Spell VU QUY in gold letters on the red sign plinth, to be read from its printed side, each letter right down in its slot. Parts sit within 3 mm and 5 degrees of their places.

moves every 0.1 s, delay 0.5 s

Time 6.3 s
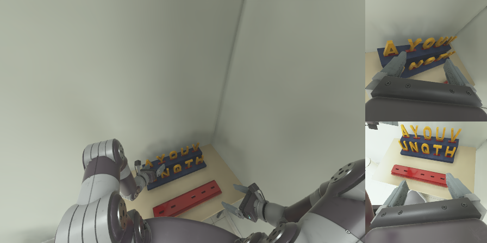C539 R552657305448565556571496570094e575551267 L457673354528551581595474484094e442575302

hold
B499499504
B496498514
R500499499 L500499499 B491496527
R500499498 B487493540
B483490552
B480488563
B478487570
B478486574
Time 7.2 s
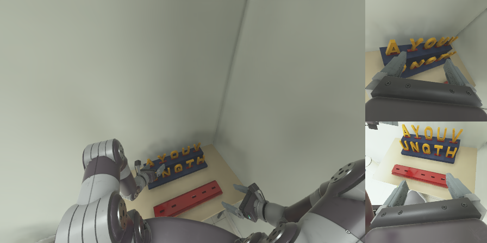C539 R552657305448565556571496570094e575551266 L457673354528551581595474484094e442575302

B477486577
B477486577
B477487573
B479488567
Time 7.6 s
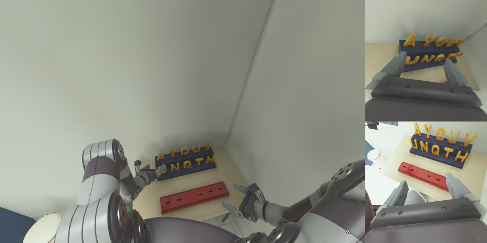C539 R552657305448565556571496570094e575551267 L457673354528551581595474484094e442574302

B482489558
B485491548
B489494536
B493496523
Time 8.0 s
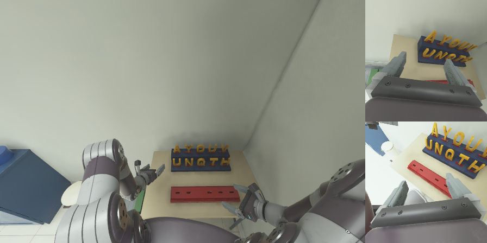C539 R552657305448565556571496570094e575551267 L457673354528551581595474484094e442575302

hold
hold
B500500500
R500501500
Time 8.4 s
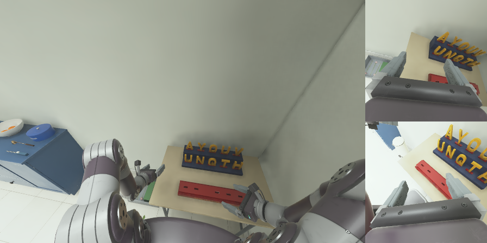C539 R552657306448565556571496570094e574551268 L457673354528551581595474484094e442575303

R502504496498497498500
R505510490495492496500
R510518486492487493500
R518526483489482489500
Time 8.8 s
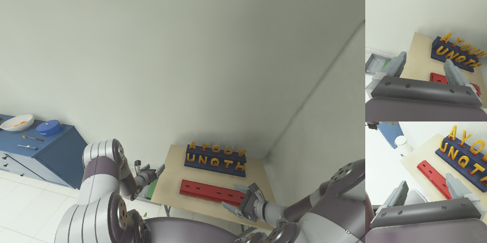C539 R552657305448565556571496570094e575551267 L457673354528551581595474484094e442575302

R530532481487478483500
R544537481487474478500
R561539486489471473500
R577539498492470468500
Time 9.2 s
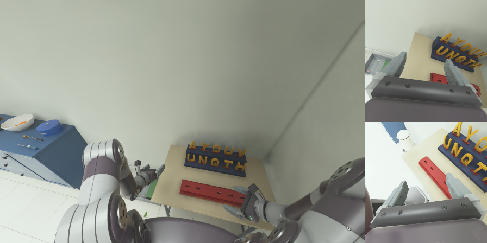C539 R553660303447569548565497576094e576551269 L457673354528551581595474484094e442574302

R590536517496468463500
R596530539502467461500
R593522563510466461500
R581513583517465463500
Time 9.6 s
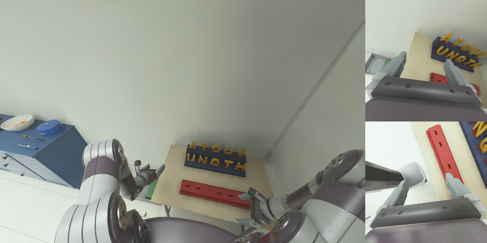C539 R568674295456588518535499594094e582555275 L457673354528551581595474484094e442574302

R561504596521465467500
R537497603526465472500
R513492601527466478500
R493489593527467485500
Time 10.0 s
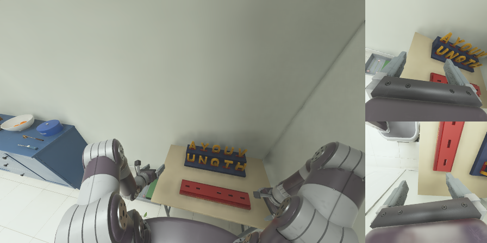C539 R610690309506599508480493598094e592566290 L457673354528551581595474484094e442574302

R478488578524469490500
R469489561521473494500
R467491545517477497500
R472493530513482499500
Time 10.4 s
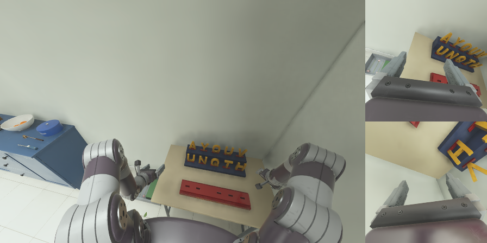C539 R628692345529585543436484575094e593577298 L457673354528551581595474484094e442574302

R480495517508488500500
R490497507
R497498501502498500500
hold
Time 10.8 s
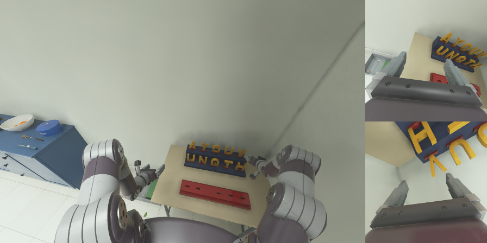C539 R619688376513563576410476536094e593588306 L457673354528551581595474484094e442574302

hold
hold
hold
hold
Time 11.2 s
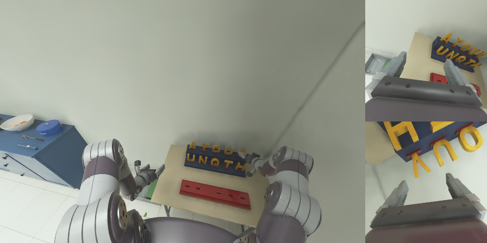C539 R613687383502556583406474520094e593593309 L457673354528551581595474484094e442574302

R498498499
hold
R499498498
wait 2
R505502508500500500460
R512505517500500500460
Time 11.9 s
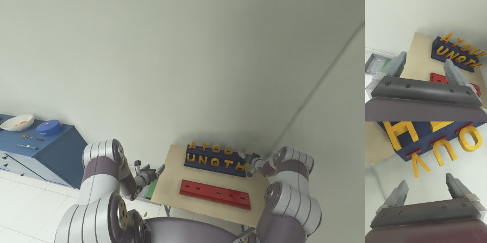C539 R612686383502555584406473520094e593593309 L457673354528551581595474484094e442574302

R516507523500500500460
R518508525500500500469
R518509526
R517509525500500500500
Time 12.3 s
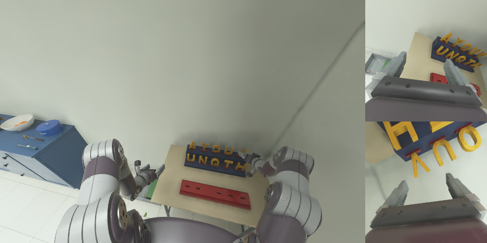C539 R612686382502555583406473520094e593593309 L457673354528551581595474484094e442574302

R512515523
R506521519
R501521512
R498515505
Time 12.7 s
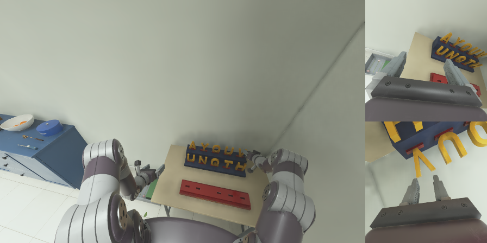C539 R619690392501555583406473519027e594601311 L457673354528551581595474484094e442574302

R497508501
hold
R499499499
hold
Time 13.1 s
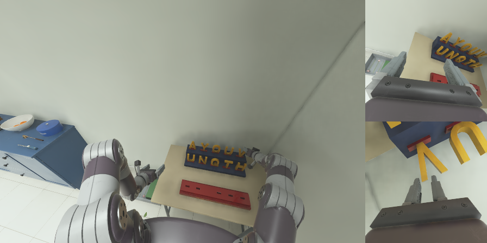C539 R624697401501556583406473519028e595614314 L457673354528551581595474484094e442574302

R499499499500500500472
R498497498
R497495496
hold
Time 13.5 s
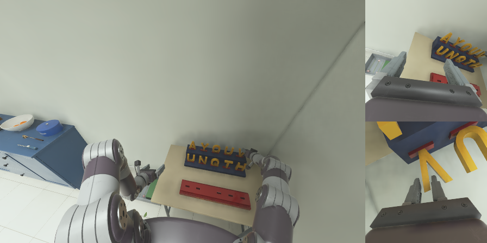C539 R623701403501555583406473519028e595620315 L457673354528551581595474484094e442574302

R498496498
R499489499
R498481498
R489476494
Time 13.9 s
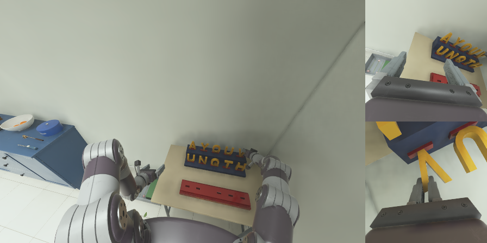C539 R623701403501555583406473519015e595618314 L457673354528551581595474484094e442574302

R477475488
R465476483
R457479479
R452484477
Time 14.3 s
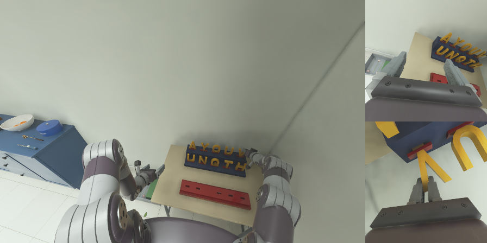C539 R622699402501555583406473519015e594616315 L457673354528551581595474484094e442574302

R451490476
R451496476
R450499475
R449500475
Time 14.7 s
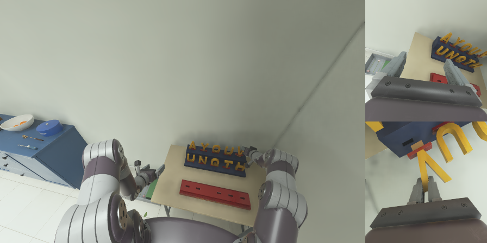C539 R615689398502555583406473520015e591602314 L457673354528551581595474484094e441574302

R450500475
R450500475
R449500475
R450500475
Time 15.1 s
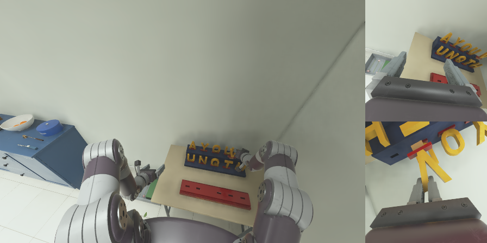C539 R593684387502555583406473520015e578588314 L457673354528551581595474484094e442574302

R450500475
R450500475
R450500475
R451500475500500501500
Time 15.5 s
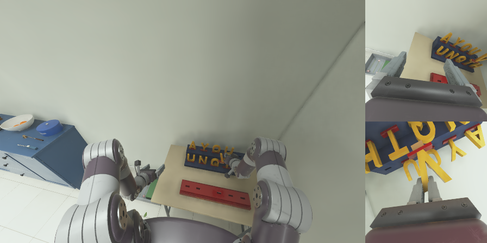C539 R575684378502556583406474520015e569585314 L457673354528551581595474484094e442574302

R452502475
R453507476
R455514477
R460520480
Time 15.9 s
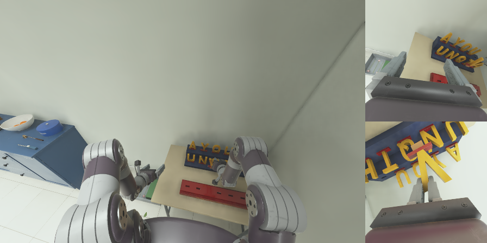C539 R551684367502556583406474520015e548583313 L457673354528551581595474484094e442574302

R467524482
R471528484
R475531486
R481527489
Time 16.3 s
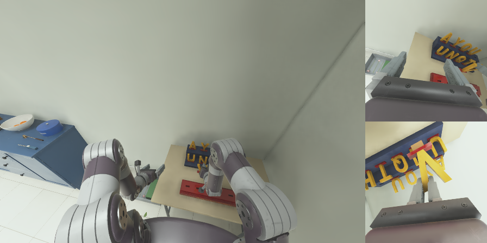C539 R534686358502556583406474520015e532585311 L457673354528551581595474484094e442574302

R487520491
R493510495
hold
hold
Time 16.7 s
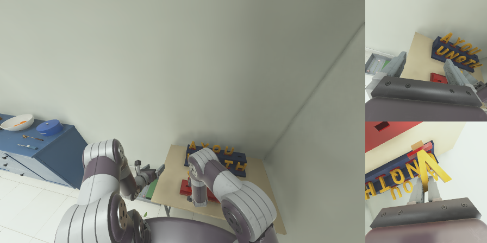C539 R519696351502555583406474520015e515595307 L457673354528551581595474484094e442574302

hold
hold
hold
R502499499
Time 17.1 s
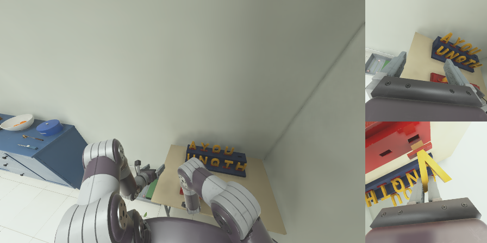C539 R513705348502555583406474520015e507604304 L457673354528551581595474484094e443574302

hold
R502500499
hold
hold
R502503500500500502500
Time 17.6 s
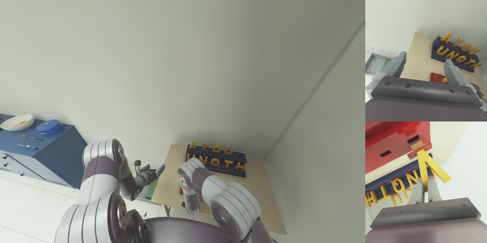C539 R512705348502556583406474520015e507604304 L457673354528551581595474484094e442574302

R503508501499500503500
R504510500
R503510500
R502508499500501501500
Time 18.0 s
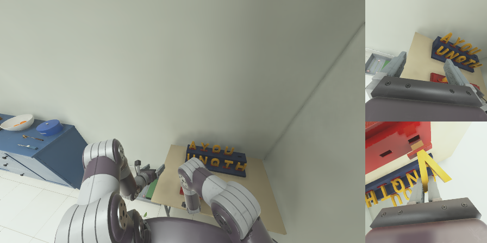C539 R513705348502556583406474520015e508604305 L457673354528551581595474484094e442574302

R501508499
R501509498500500500500
R501510498
R501511499
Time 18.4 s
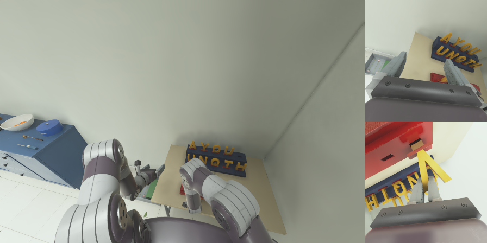C539 R514709348501557582406472520015e509607306 L457673354528551581595474484094e442574302

R501511499
R501509499
R502507498
R502503498
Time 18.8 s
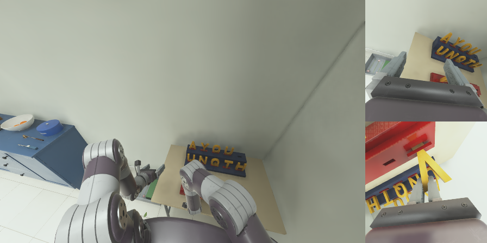C539 R514712349501556583407470521015e509611307 L457673354528551581595474484094e442575302

R503500498
R503499498
hold
hold
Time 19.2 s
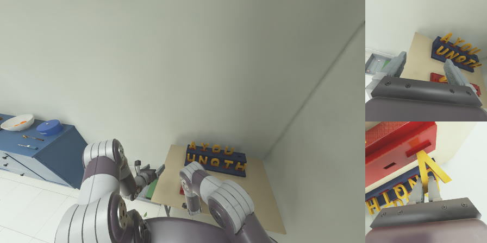C539 R513714349500555584407470520015e509613307 L457673354528551581595474484094e442575303

R501499498500500500500
hold
hold
hold
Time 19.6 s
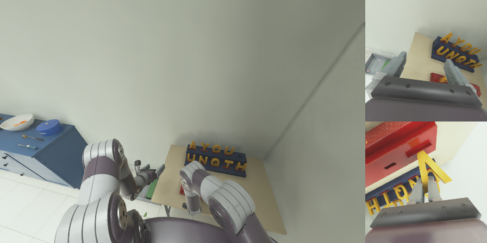C539 R514713348500556583407470520015e509612306 L457673354528551581595474484094e443574302

R501499499
hold
hold
hold
R501499499500500500511
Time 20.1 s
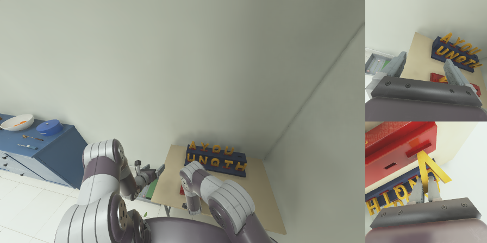C539 R513714349500556583407470520015e509613306 L457673354528551581595474484094e442574302

hold
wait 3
R503493498
R506484498500500499500
R508480506500500497500
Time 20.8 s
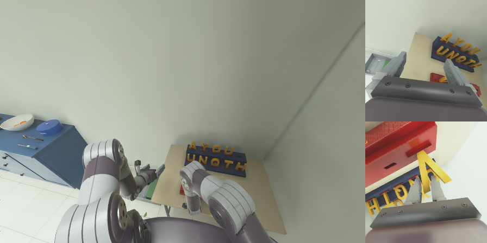C539 R513713349500556583407470520026e509612306 L457673354528551581595474484094e442574302

R508481519499500494500
R507484533499500491500
R507487543499500488500
R507489547498500487500
R507490546498500487500
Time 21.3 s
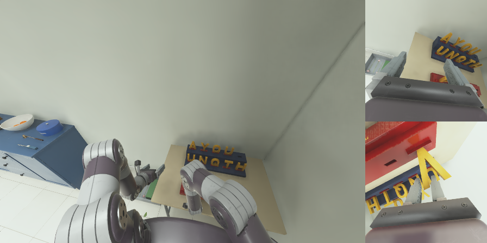C539 R515711348500557582406471520026e510609306 L457673354528551581595474484094e442574302

R506491539499500489500
R504493528499500492500
R502495515499500495500
R501497505
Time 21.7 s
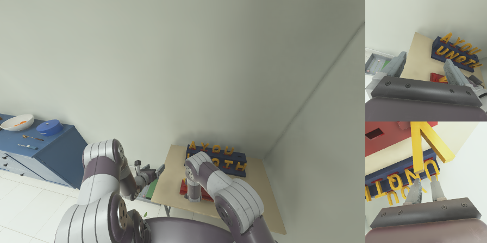C539 R518704364509557582403486520026e516601312 L457673354528551581595474484094e442574302

hold
hold
R501500501501500500514
R503503509
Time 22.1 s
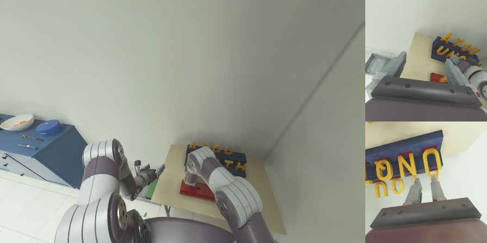C539 R519701378516557580402499520026e518601315 L457673354528551581595474484094e442574302

R505506519
R507510531
R508514538
R507519534
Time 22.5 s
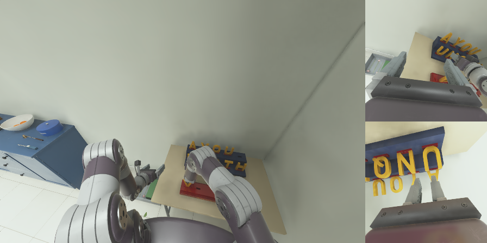C539 R520701380517558580402501520026e518601316 L457673354528551581595474484094e442574302

R505524525
R504529514
R503531506
R502526501
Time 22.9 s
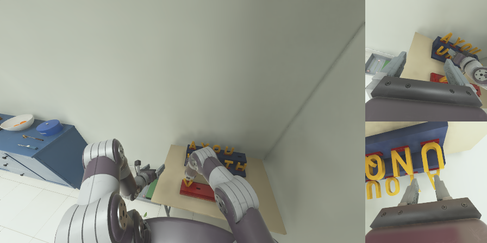C539 R521704390518557580402501520040e520606319 L457673354528551581595474484094e442574302

R501518500
R500509499
hold
hold
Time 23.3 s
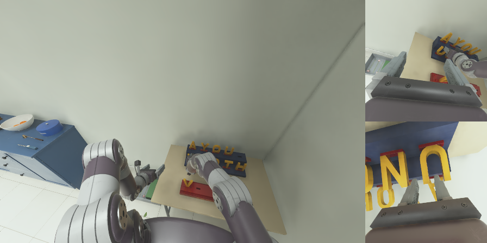C539 R523716400518557580402501521040e524619322 L457673353528551581595474484094e442574301

hold
R501499499500500500460
R500500499
hold
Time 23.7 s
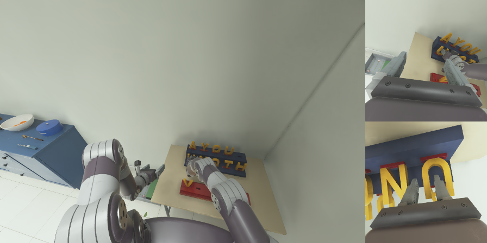C539 R523722400517557580402501520040e524629322 L457673354528551581595474484094e442574301

R501498499
R501491499
R501480499
R501468499
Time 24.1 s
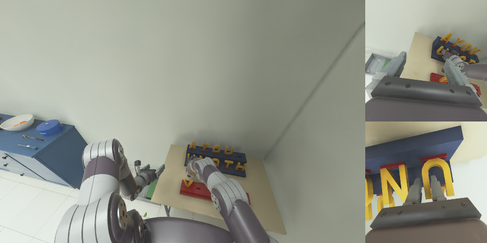C539 R523722400517557580402501520015e524629322 L457673354528551581595474484094e442574302

R501459499
R501451498
R502446496
R503447486
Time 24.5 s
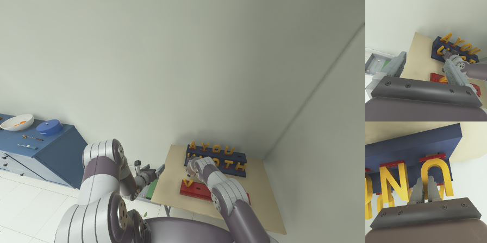C539 R523719400517557580402501520014e524625322 L457673354528551581595474484094e442574301

R506453474
R508467460
R510482451
R511493446
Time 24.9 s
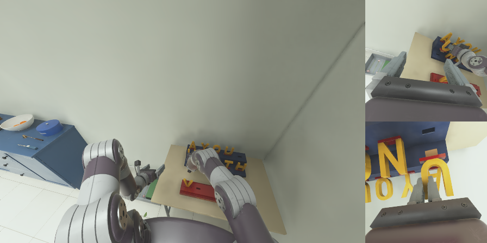C539 R523700399517557580402501520014e524606321 L457673354528551581595474484094e442574302

R511498445
R511500445
R511501445
R511507444
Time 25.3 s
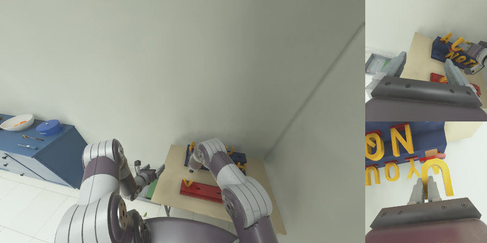C539 R526686385517557580402501520014e525588315 L457673354528551581595474484094e442574302

R510514447
R508525459
R506534471
R504541483
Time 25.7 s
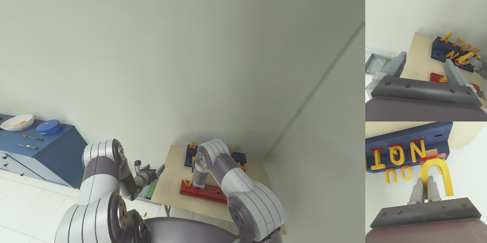C539 R530685362517557580402501520014e523584308 L457673354528551581595474484094e442575302

R502543491
R501536496
R500526497
R500514498
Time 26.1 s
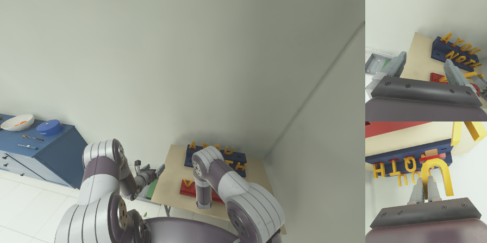C539 R534695345518557580402501520014e518594307 L457673354528551581595474484094e442574302

hold
hold
hold
R499503500500500501500
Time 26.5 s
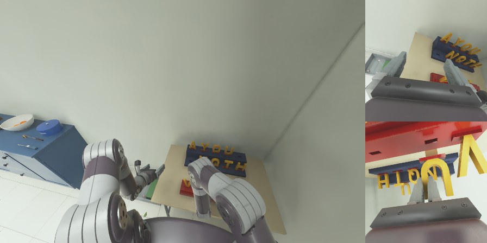C539 R534709342518557580402501520014e516608308 L457673354528551581595474484094e442574302

R498507499
R499508499501500501500
R500508499
R501509499
R501511499499500500500
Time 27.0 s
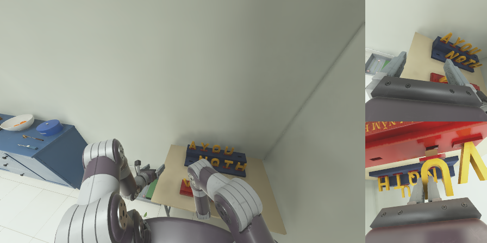C539 R534712342517557580402501520014e516612308 L457673354528551581595474484094e442574302

R501513499
R501514500
R501512500
R501508500
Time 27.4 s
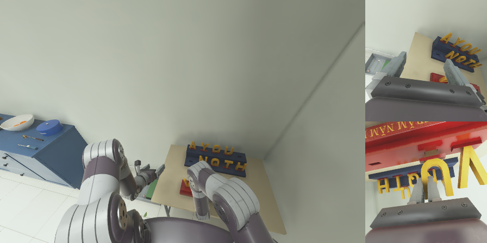C539 R533715343517556581402500520014e516615308 L457673354528551581595474484094e442574302

R501503500
R501500500
R501499499
hold
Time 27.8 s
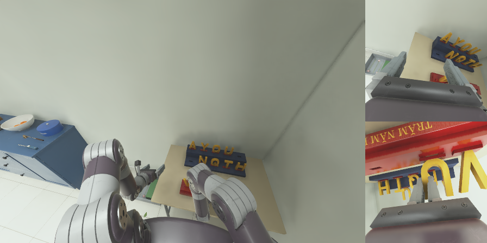C539 R533717343517555582402499521014e516619309 L457673354528551581595474484094e442575303

hold
hold
hold
R501499499500500500522
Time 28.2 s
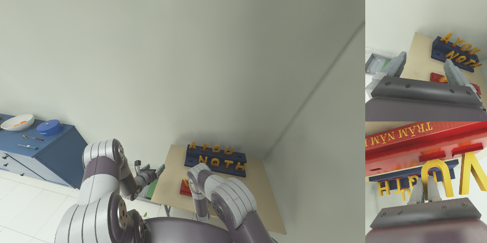C539 R533718342517556581402499521014e516618308 L457673354528551581595474484094e442575302

hold
hold
hold
R500494499
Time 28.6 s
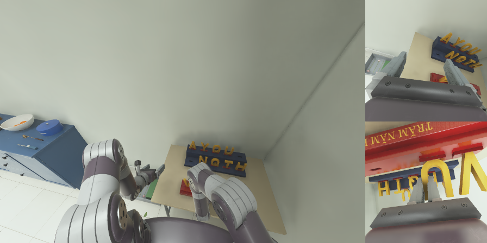C539 R533718342517557581402499520014e516618308 L457673354528551581595474484094e442574302

R500484499
R500471499
R501459499
R502452501
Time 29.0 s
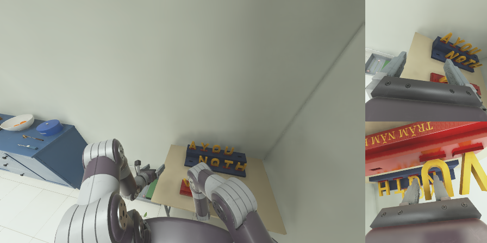C539 R533718342517557581402499521036e516618308 L457673354528551581595474484094e442574302

R504450504
R509453511500500499500
R516460522
R523475532499500500500e534472512 Le500500499
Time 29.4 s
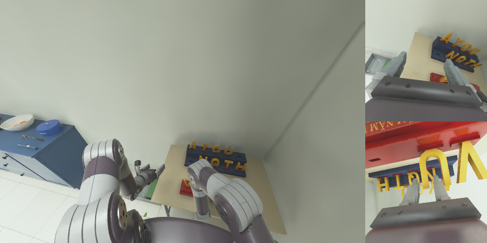C539 R533707342516557581402499520036e516607307 L457673354528551581595474484094e442575302

R527491538
R528506539
R526519536500500499500
R522529531499500499500
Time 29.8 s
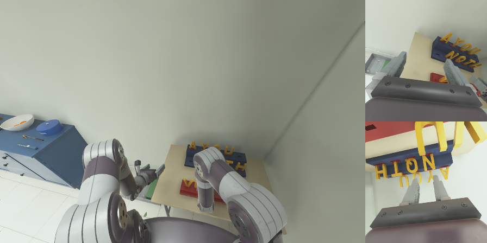C539 R537688347516557580402500520036e524586307 L457673354528551581595474484094e442575302

R518535525
R513533519
R509526512
R505516505
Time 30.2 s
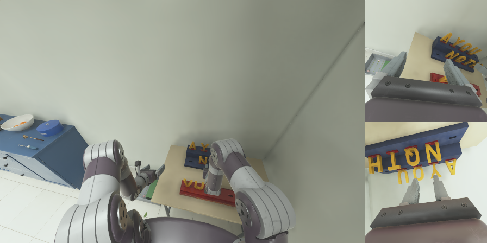C539 R546689361516558580402500520036e535585312 L457674354528551581595474484094e442575302

R502507501
R500501499
hold
hold
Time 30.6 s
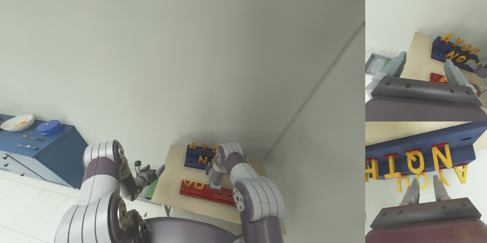C539 R553703372517559579402501520036e543598319 L457674354528551581595474484094e442575301

hold
hold
hold
R499499499
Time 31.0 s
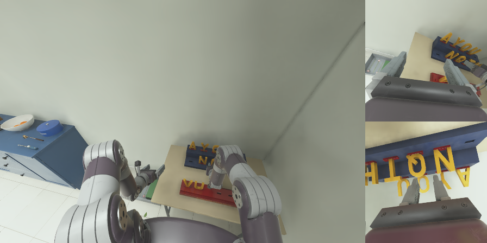C539 R554706373517559579402501520036e544603320 L457674354528551581595474484094e442575302

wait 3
R506501507500500500540
R512503515500500500540
R516505520500500500540
R517505521500501500513
R517504522
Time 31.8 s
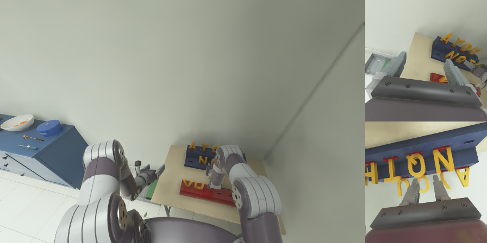C539 R553706373517559579402501520036e544603320 L457674354528551581595474484094e442575302

R516506521
R514512519
R511519515
R506527509
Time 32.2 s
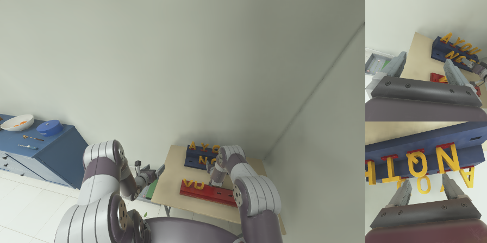C539 R557707378517559579402501520080e548605321 L457674354528551581595474484094e442575302

R502531505
R501527502
R500519499
R500509498
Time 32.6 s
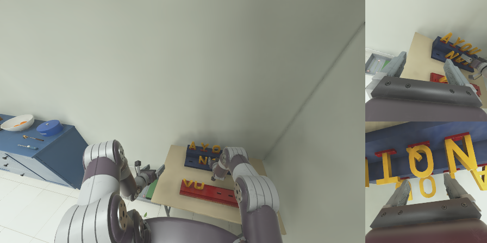C539 R564712389517559579402501521084e554613324 L457674354528551581595474484094e442575301

hold
hold
R500499499500500500460
R500499499500500500460
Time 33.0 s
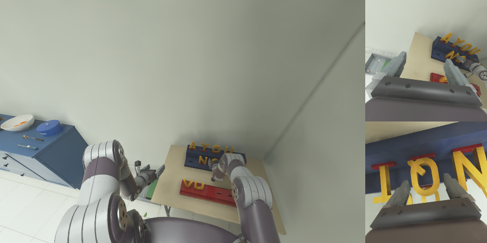C539 R566724391517559579402501521084e554625324 L457674353528551581595474484094e442575301

R500499499500500500460
R500499499500500500490
R500498499501500500490
R500490499501500500490
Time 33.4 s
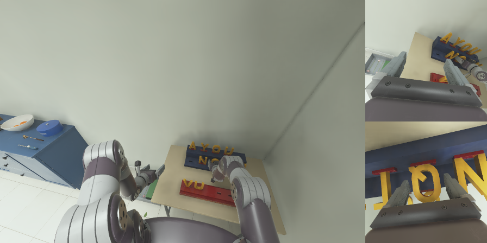C539 R566725391517559579402501521084e554625324 L457674354528551581595474484094e442575301

R500481497
R500477487
R499479473
R499481461
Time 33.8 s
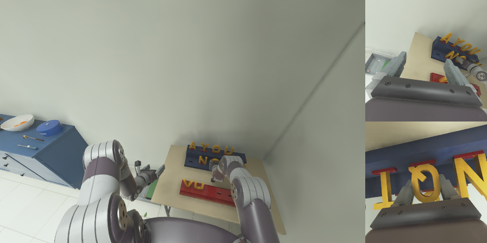C539 R566725391517559579402501521061e554625324 L457674354528551581595474484094e442575301

R498483452
R498488448
R498493446
R499497445
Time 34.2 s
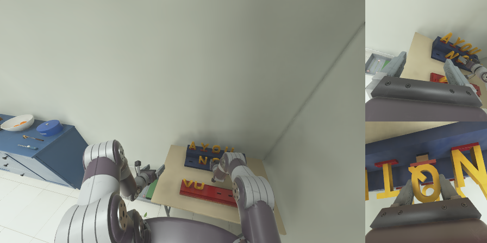C539 R565718387517558579402501521061e554619323 L457674353528551581595474484094e442575301

R499499445499500500500
R498502446
R498504449e502516496 Le500500499
R499507460
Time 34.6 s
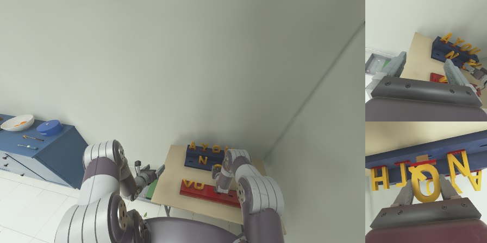C539 R564712368517559579402501521061e554609320 L457674354528551581595474484094e442575302

R499509473
R500506486
R500502495
hold
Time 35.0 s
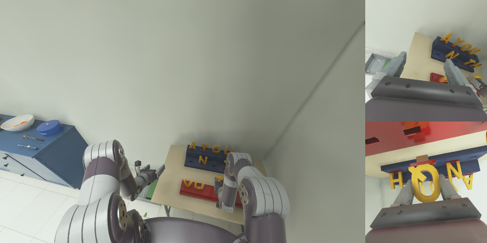C539 R563712343517559579402501521061e555612316 L457674354528551581595474484094e442575302

hold
R499503498
R498507497
R498509498501500499500
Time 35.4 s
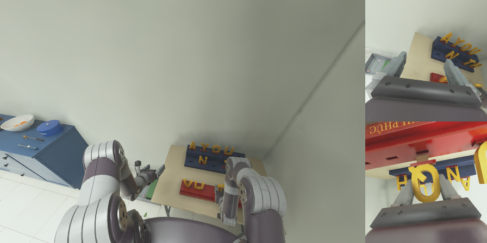C539 R563714336517559579402501521061e556616316 L457674354528551581595474484094e442575301

R499509499
R500509499500500500500
R500511498
R501513499
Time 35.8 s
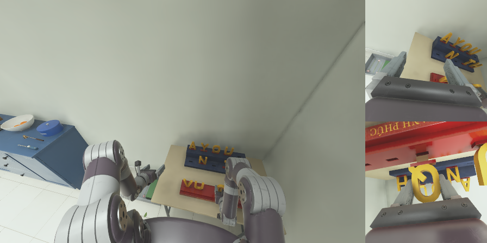C539 R563716336517559579402501521061e555618316 L457674354528551581595474484094e442575302

R501514499
hold
hold
R500504498
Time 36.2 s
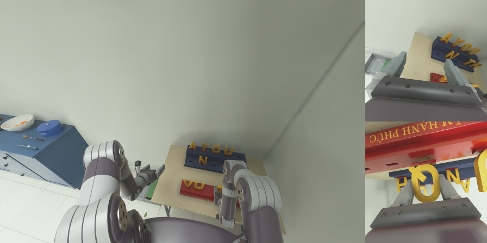C539 R563719336518558580402502521061e554621316 L457674354528551581595474484094e443576302

R500501499
R500500498
hold
hold
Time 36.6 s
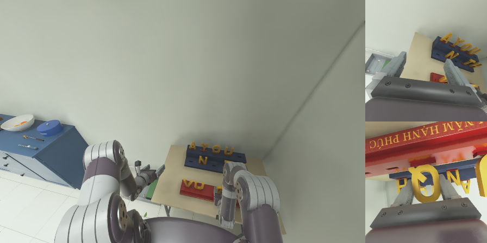C539 R563721337518557580402501521061e555624316 L457674354528551581595474484094e442576302

hold
R500500498499500500519
hold
hold
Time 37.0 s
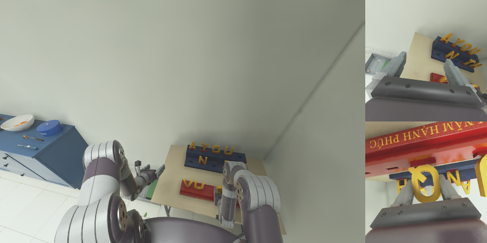C539 R562721336517558580402501521061e554623315 L457674354528551581595474484094e442575301

hold
R500492499
R500481499
R500467499
R500454500
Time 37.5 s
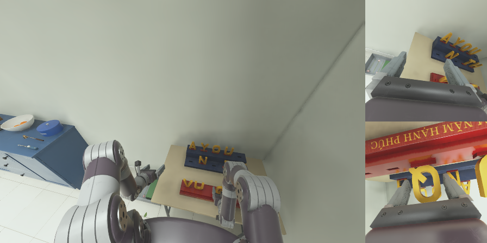C539 R562721336517559579402501521080e554623315 L457674354528551581595474484094e442575301

R503448506
R508447514501500500500
R515456526
R521470538
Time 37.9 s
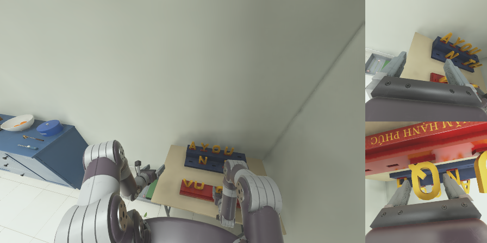C539 R562718336517559579402501521080e554620315 L457674354528551581595474484094e442575301

R526483546502500500500
R527492549
R527497549
R527497549501500500500
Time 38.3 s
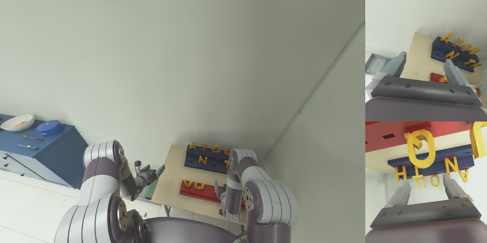C539 R564698338517559579402501521080e556598314 L457674354528551581595474484094e442576302

R526497548
R526498547
R523498541501500500500
R517498531
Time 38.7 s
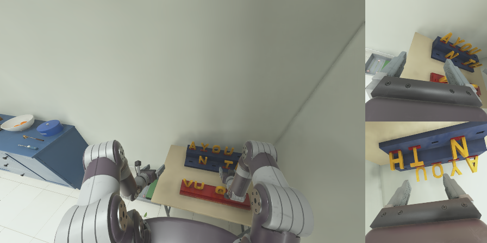C539 R573690356517558580402500520080e564587313 L457674354528551581595474484094e442575302

R510499518
hold
R500499500
hold
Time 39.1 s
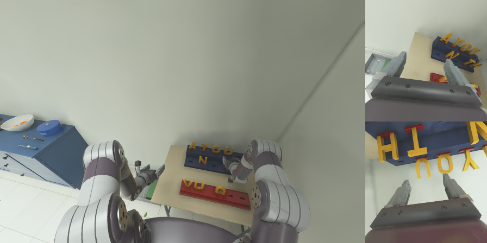C539 R586689380517557581402500520080e571590316 L457674354528551581595474484094e442575301

hold
R504501507500500500460
R509503515
R513504520
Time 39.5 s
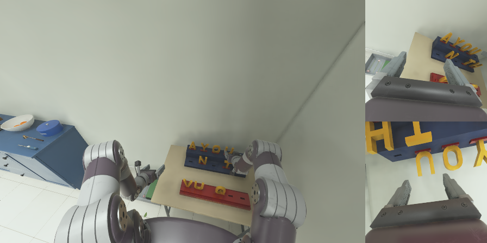C539 R589689387517556581402500520080e572592316 L457674354528551581595474484094e442575301

R513504522
R513503522
R513504522
R512509520
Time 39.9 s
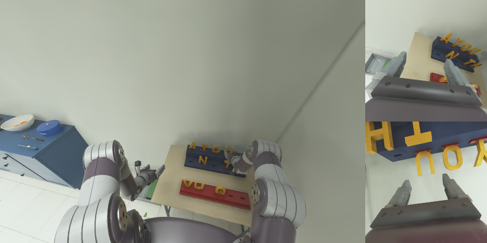C539 R591690389517556581402500520048e573594317 L457674354528551581595474484094e442575301

R510516517
R506524511
R503529505
R500525501
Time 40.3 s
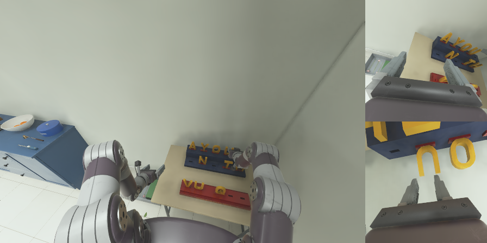C539 R595692397516556581402500520040e574598319 L457674354528551581595474484094e442575301

R499518499
R499508499500500499500
hold
R500499499
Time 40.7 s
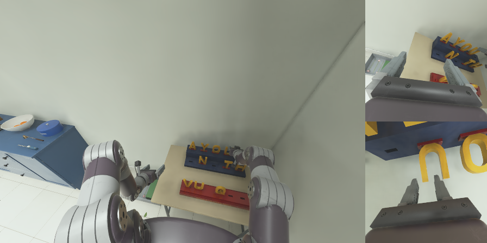C539 R600700405516556581402500520040e576612322 L457674354528551581595474484094e442575301

hold
R500499499500500500460
hold
hold
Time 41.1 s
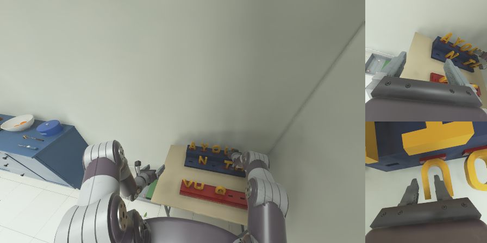C539 R600707406517556581402501520040e576617322 L457674353528551581595474484094e442575301

hold
R500498499
R500490499
R500481498
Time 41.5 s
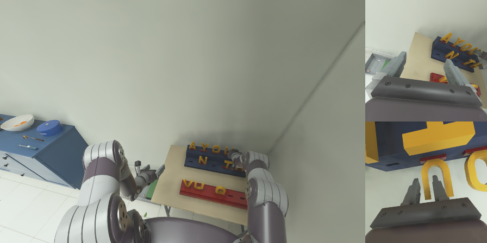C539 R600707406517556581402501520017e576617322 L457674354528551581595474484094e442575301

R498473490
R496470479
R494473466
R493479455
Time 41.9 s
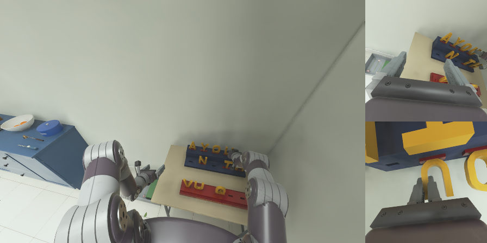C539 R600707406517557581402501520014e576617322 L457674354528551581595474484094e442575301

R492487449
R492494447
R491498446
R491501446
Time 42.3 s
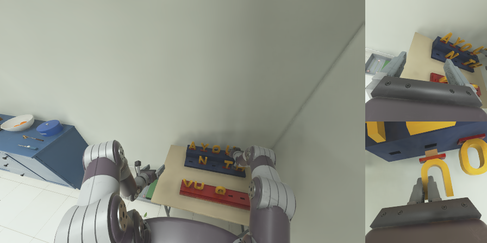C539 R599696400517556581402501520014e576605320 L457674353528551581595474484094e442575301

R492504446
R492509447
R492514452
R493518456
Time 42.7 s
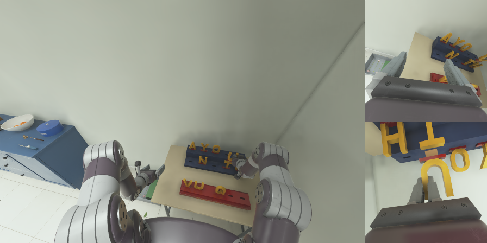C539 R595691379517556581402501520014e577593314 L457674354528551581595474484094e442575301

R494522460
R494525463e516531495
R494528465e518536495
R495528467
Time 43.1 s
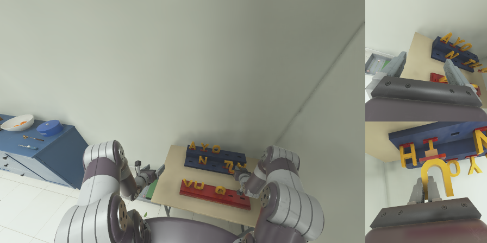C539 R591694355517556581402501520014e582593307 L457674354528551581595474484094e442575302

R496523473
R497517480
R498509489
hold
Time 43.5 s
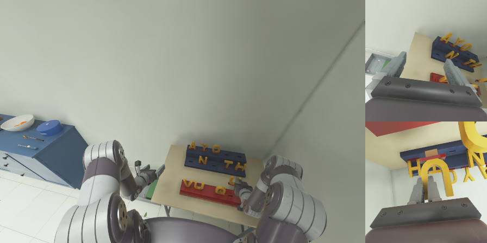C539 R589704339517556581402501520014e588605305 L457674354528551581595474484094e442575301

hold
hold
R498503500
R496507500500500501500
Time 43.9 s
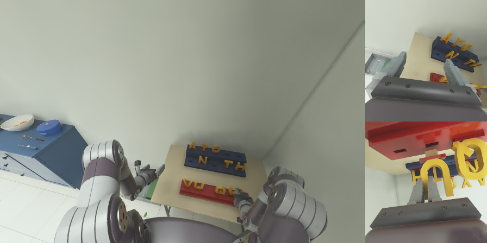C539 R587711331517556581402500520014e592613301 L457673354528551581595474484094e442575301

R497508499
R499508499
R500508499
R499510499
R500512499
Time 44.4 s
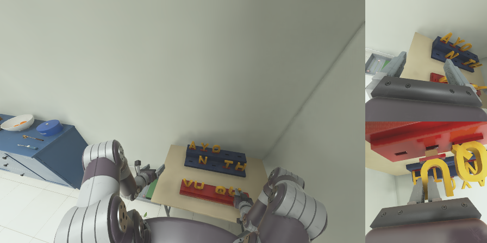C539 R587713331517556581402500520014e592616301 L457673354528551581595474484094e442575301

R500513499
R500510499
hold
R499503499
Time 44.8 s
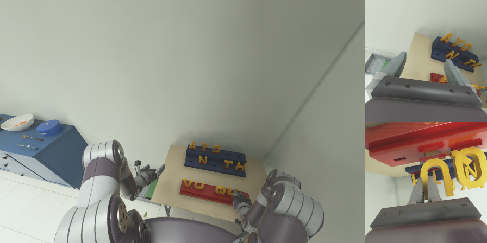C539 R587716331516556581402499520014e593619301 L457673354528551581595474484094e442575302

R499500499
hold
R499499499499500500500
hold
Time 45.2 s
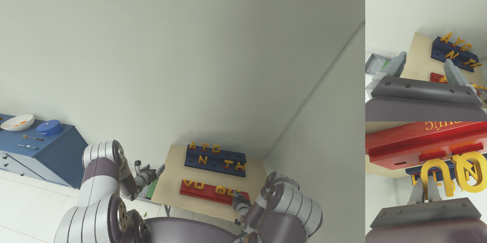C539 R587718331516555582402499520014e593622301 L457673354528551581595474484094e443575302

hold
R499499499500500500522
hold
R500499499
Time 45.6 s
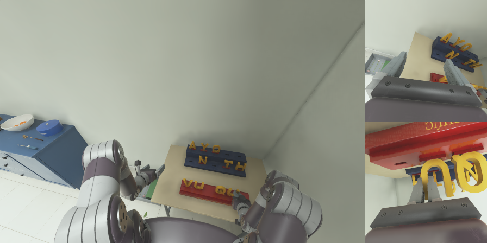C539 R586718331516556581402499520014e592620301 L457673354528551581595474484094e442575301

hold
R500498499
R500489499
R500477499
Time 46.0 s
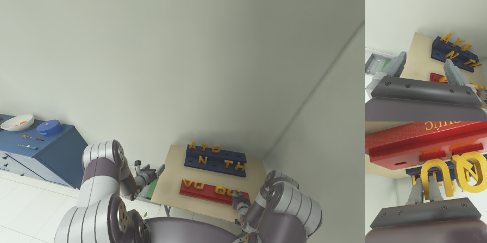C539 R586718331516556581402499520036e592621301 L457673354528551581595474484094e442575301

R499462499
R499452500
R497448505
R493450512
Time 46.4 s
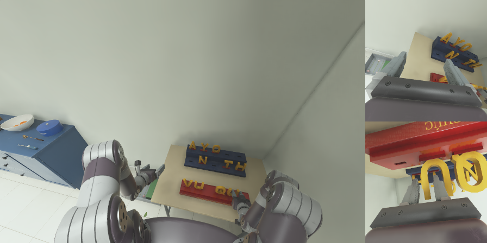C539 R586717331516556581402499520036e592620301 L457673354528551581595474484094e442575301

R487458524
R482469534
R478481543
R475491546
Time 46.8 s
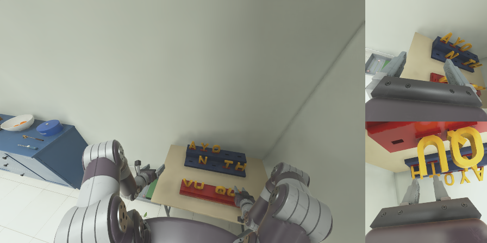C539 R586701331517557581402499521036e591606301 L457673354528551581595474484094e442575301

R475496547
R476498546501500499500
R475499546
R475500546
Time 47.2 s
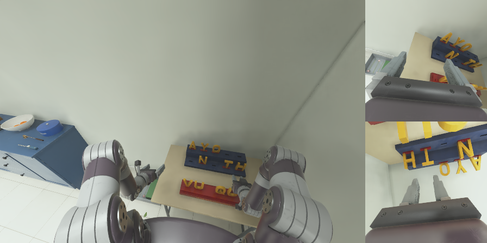C539 R580685345517557581402500520036e574584307 L457673354528551581595474484094e442575301

R475501546
R476502545
R477503544
R479504542
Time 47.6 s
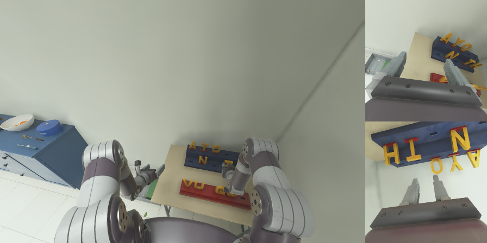C539 R569685365517556581402500521036e559583313 L457673354528551581595474484094e442575301

R483504532
R489502521
R495501510
hold
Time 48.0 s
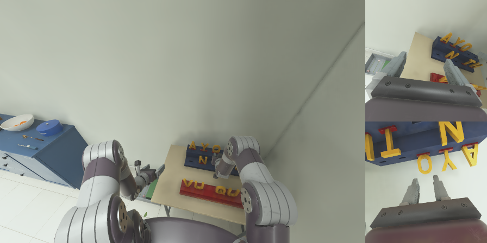C539 R561686382518556581402501521036e551586317 L457673354528551581595474484094e442575301

R501499499
hold
hold
hold
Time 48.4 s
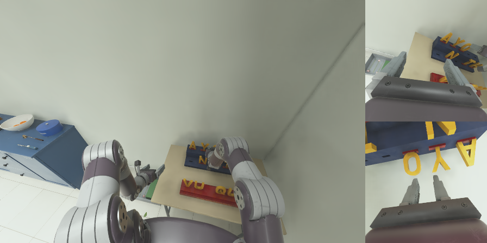C539 R554687395518556581402501521036e545591321 L457673353528551581595474484094e442575301

R501499499
R502499499
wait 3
R496501507500500500540
R492504515500500500540
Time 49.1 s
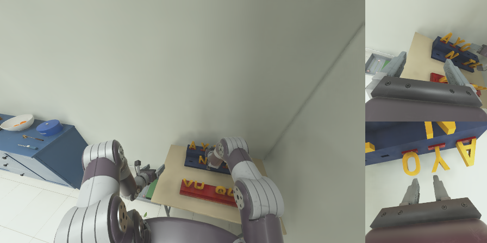C539 R554687395517556581402501520036e545591321 L457673354528551581595474484094e442575301

R489505521500500500531
R487506523
R487505525
R488506524
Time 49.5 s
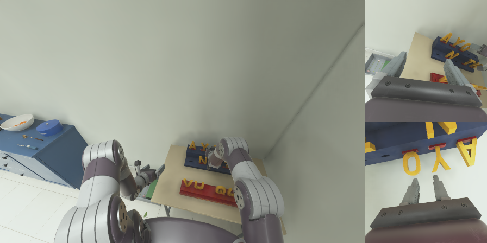C539 R554688397517556581402501520053e545592322 L457673354528551581595474484094e442575301

R489511521
R491518517
R496526510
R500532504
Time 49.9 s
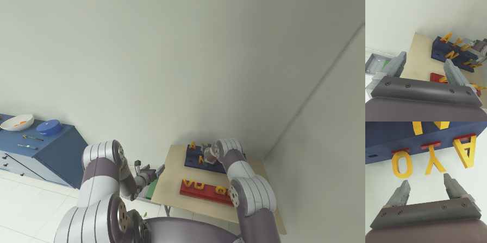C539 R549691407518556581402501521084e542599324 L457673354528551581595474484094e442575301

R502535501
R502533501
R501526500
R501518499
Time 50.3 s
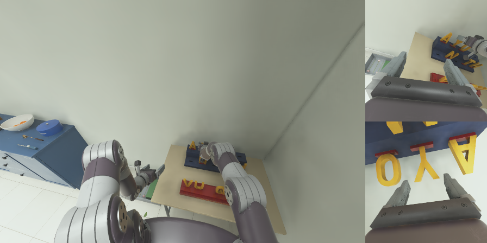C539 R545697414518556581402501521084e540606326 L457673354528551581595474484094e442575301

R501509498
hold
hold
R500498499500500500460
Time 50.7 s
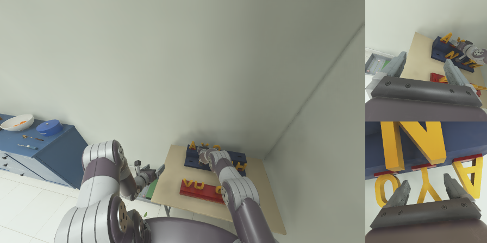C539 R545711416518556581402501521084e540621327 L457673353528551581595474484094e442575301

R499499500500500500460
R499499500500500500460
R500497499500500500460
R501489499500500500473
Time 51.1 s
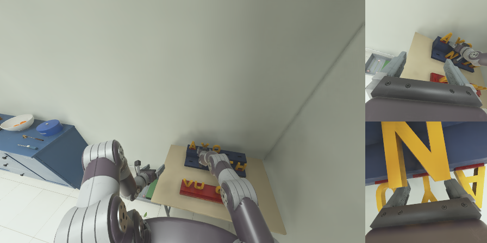C539 R546714416517556581402501521084e540627327 L457673353528551581595474484094e442575301

R502481497
R507477488
R514475478
R520473469
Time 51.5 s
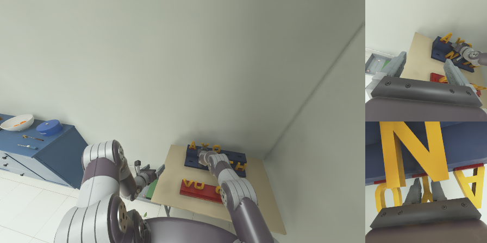C539 R545714416518556581402501520013e540626327 L457673353528551581595474484094e442575301

R524471462
R526472459
R527474458
R528478457
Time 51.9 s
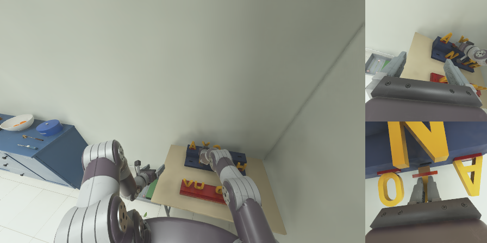C539 R547707413517556581402501520013e541619327 L457673353528551581595474484094e442575300

R529483456
R530488455
R530493454
R530497452
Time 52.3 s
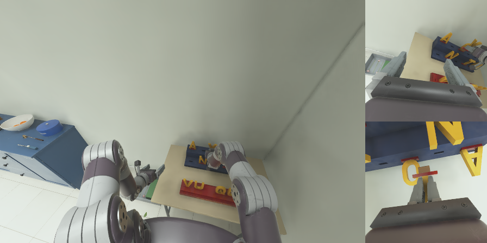C539 R558694395517556581402501520013e548597322 L457673354528551581595474484094e442575301

R530499452
R530500453e535499489 Le500500499
R530500452
R530501452
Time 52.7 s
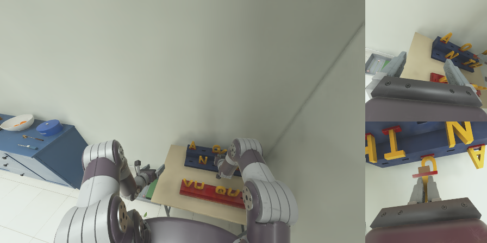C539 R568689379517556581402501520013e555589318 L457673354528551581595474484094e442575301

R530501452
R529502452
R529505454
R525515459 Le499500504
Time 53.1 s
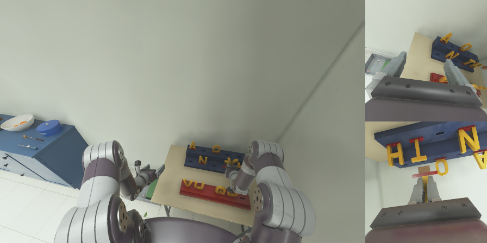C539 R580689359517556581402500520013e568588312 L457674354528551581595474484094e442575301

R521526466
R514535477
R507540487
R503543494
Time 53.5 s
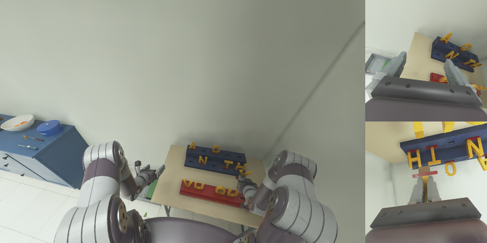C539 R592690339517556581402500520013e586589302 L457674354528551581595474484094e442576301

R500542497
R499535498
R499524499
R500512499
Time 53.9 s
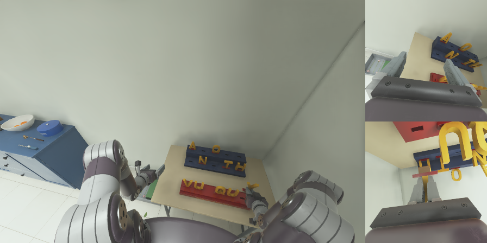C539 R599702328517555582402500520013e602600289 L457674354528551581595474484094e442575302

R499503499
hold
hold
hold
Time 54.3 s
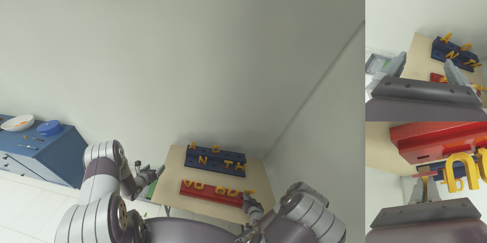C539 R600719327517556581402500520013e604620288 L457674354528551581595474484094e442575302

hold
R499499500
hold
hold
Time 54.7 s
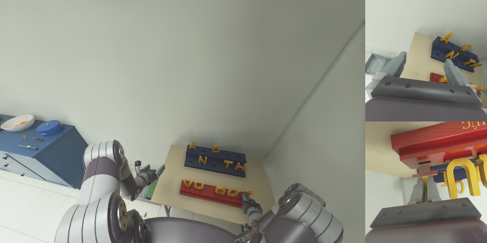C539 R600720327517556581402500521013e604621288 L457674354528551581595474484094e442575302

hold
R498503499
R497508499
R498510499
R499509500
R500509499
R499511499
R499513499499500500500
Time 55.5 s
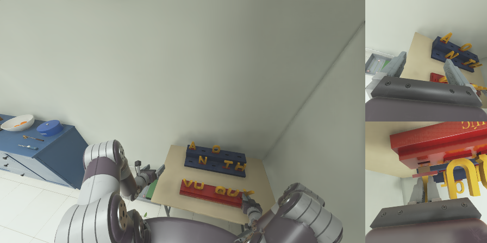C539 R600721327517556581402500520013e604622289 L457674354528551581595474484094e442575302

R499514500
R499512500
hold
R499504500
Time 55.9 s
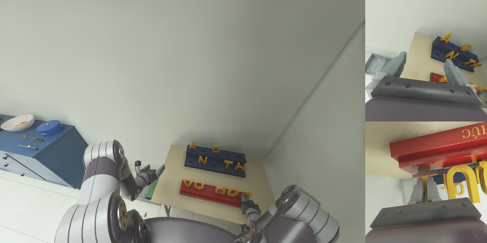C539 R600724327517555582402500520013e604626289 L457674354528551581595474484094e442576302

R499501500
R499500500
hold
hold
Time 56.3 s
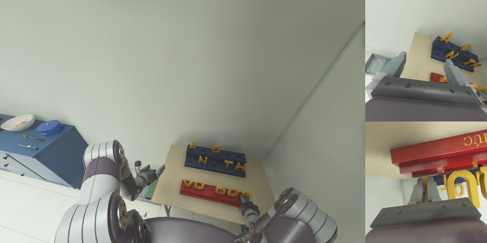C539 R600727327518553583402501520013e604629289 L457674354528551581595474484094e442576303

hold
R499500499499500500527
hold
hold
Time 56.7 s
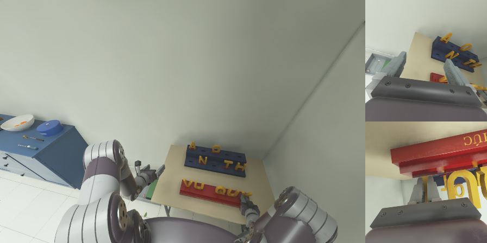C539 R599727327517555582402501520013e603628289 L457674354528551581595474484094e442575302

hold
R499497495
R497493486
R496486479
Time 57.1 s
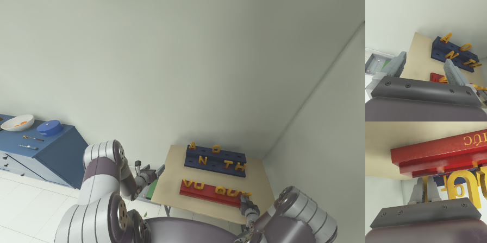C539 R599727327517556581402501520024e603628289 L457674354528551581595474484094e442575302

R495478477
R495468479
R496457483
R496451485
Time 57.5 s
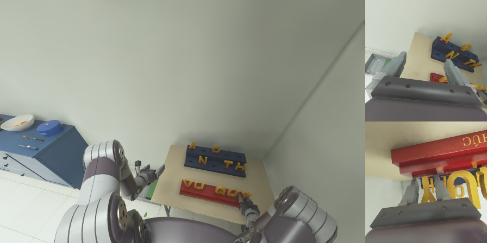C539 R599727326517556581402501520040e603628288 L457674354528551581595474484094e442575302

R496450486
R497456488
R498466491
R498479495
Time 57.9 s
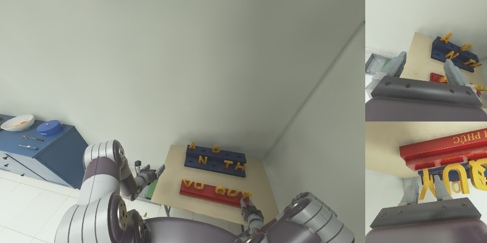C539 R597718318517556581402501521040e607620280 L457674354528551581595474484094e442575302

hold
hold
R500499500
hold
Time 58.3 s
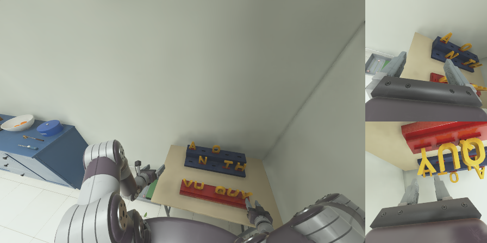C539 R596696311518556581402501521040e608598271 L457674354528551581595474484094e442575302

hold
hold
hold
hold
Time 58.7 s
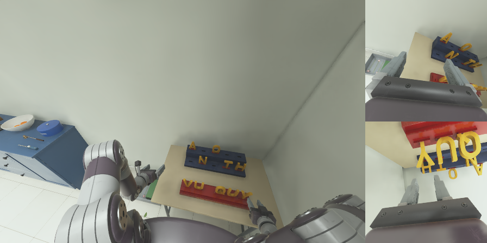C539 R596693311517556581402501521040e608596270 L457674354528551581595474484094e442575302

hold
hold
hold
hold
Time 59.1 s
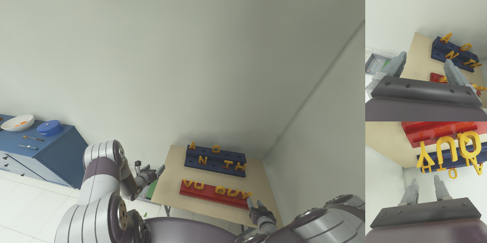C539 R596693311517556581402501521040e608596270 L457674354528551581595474484094e442575302

hold
hold
hold
hold
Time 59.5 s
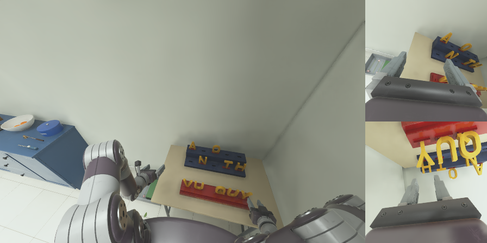C539 R596693311517556581402501521040e608596270 L457674354528551581595474484094e442575302

done
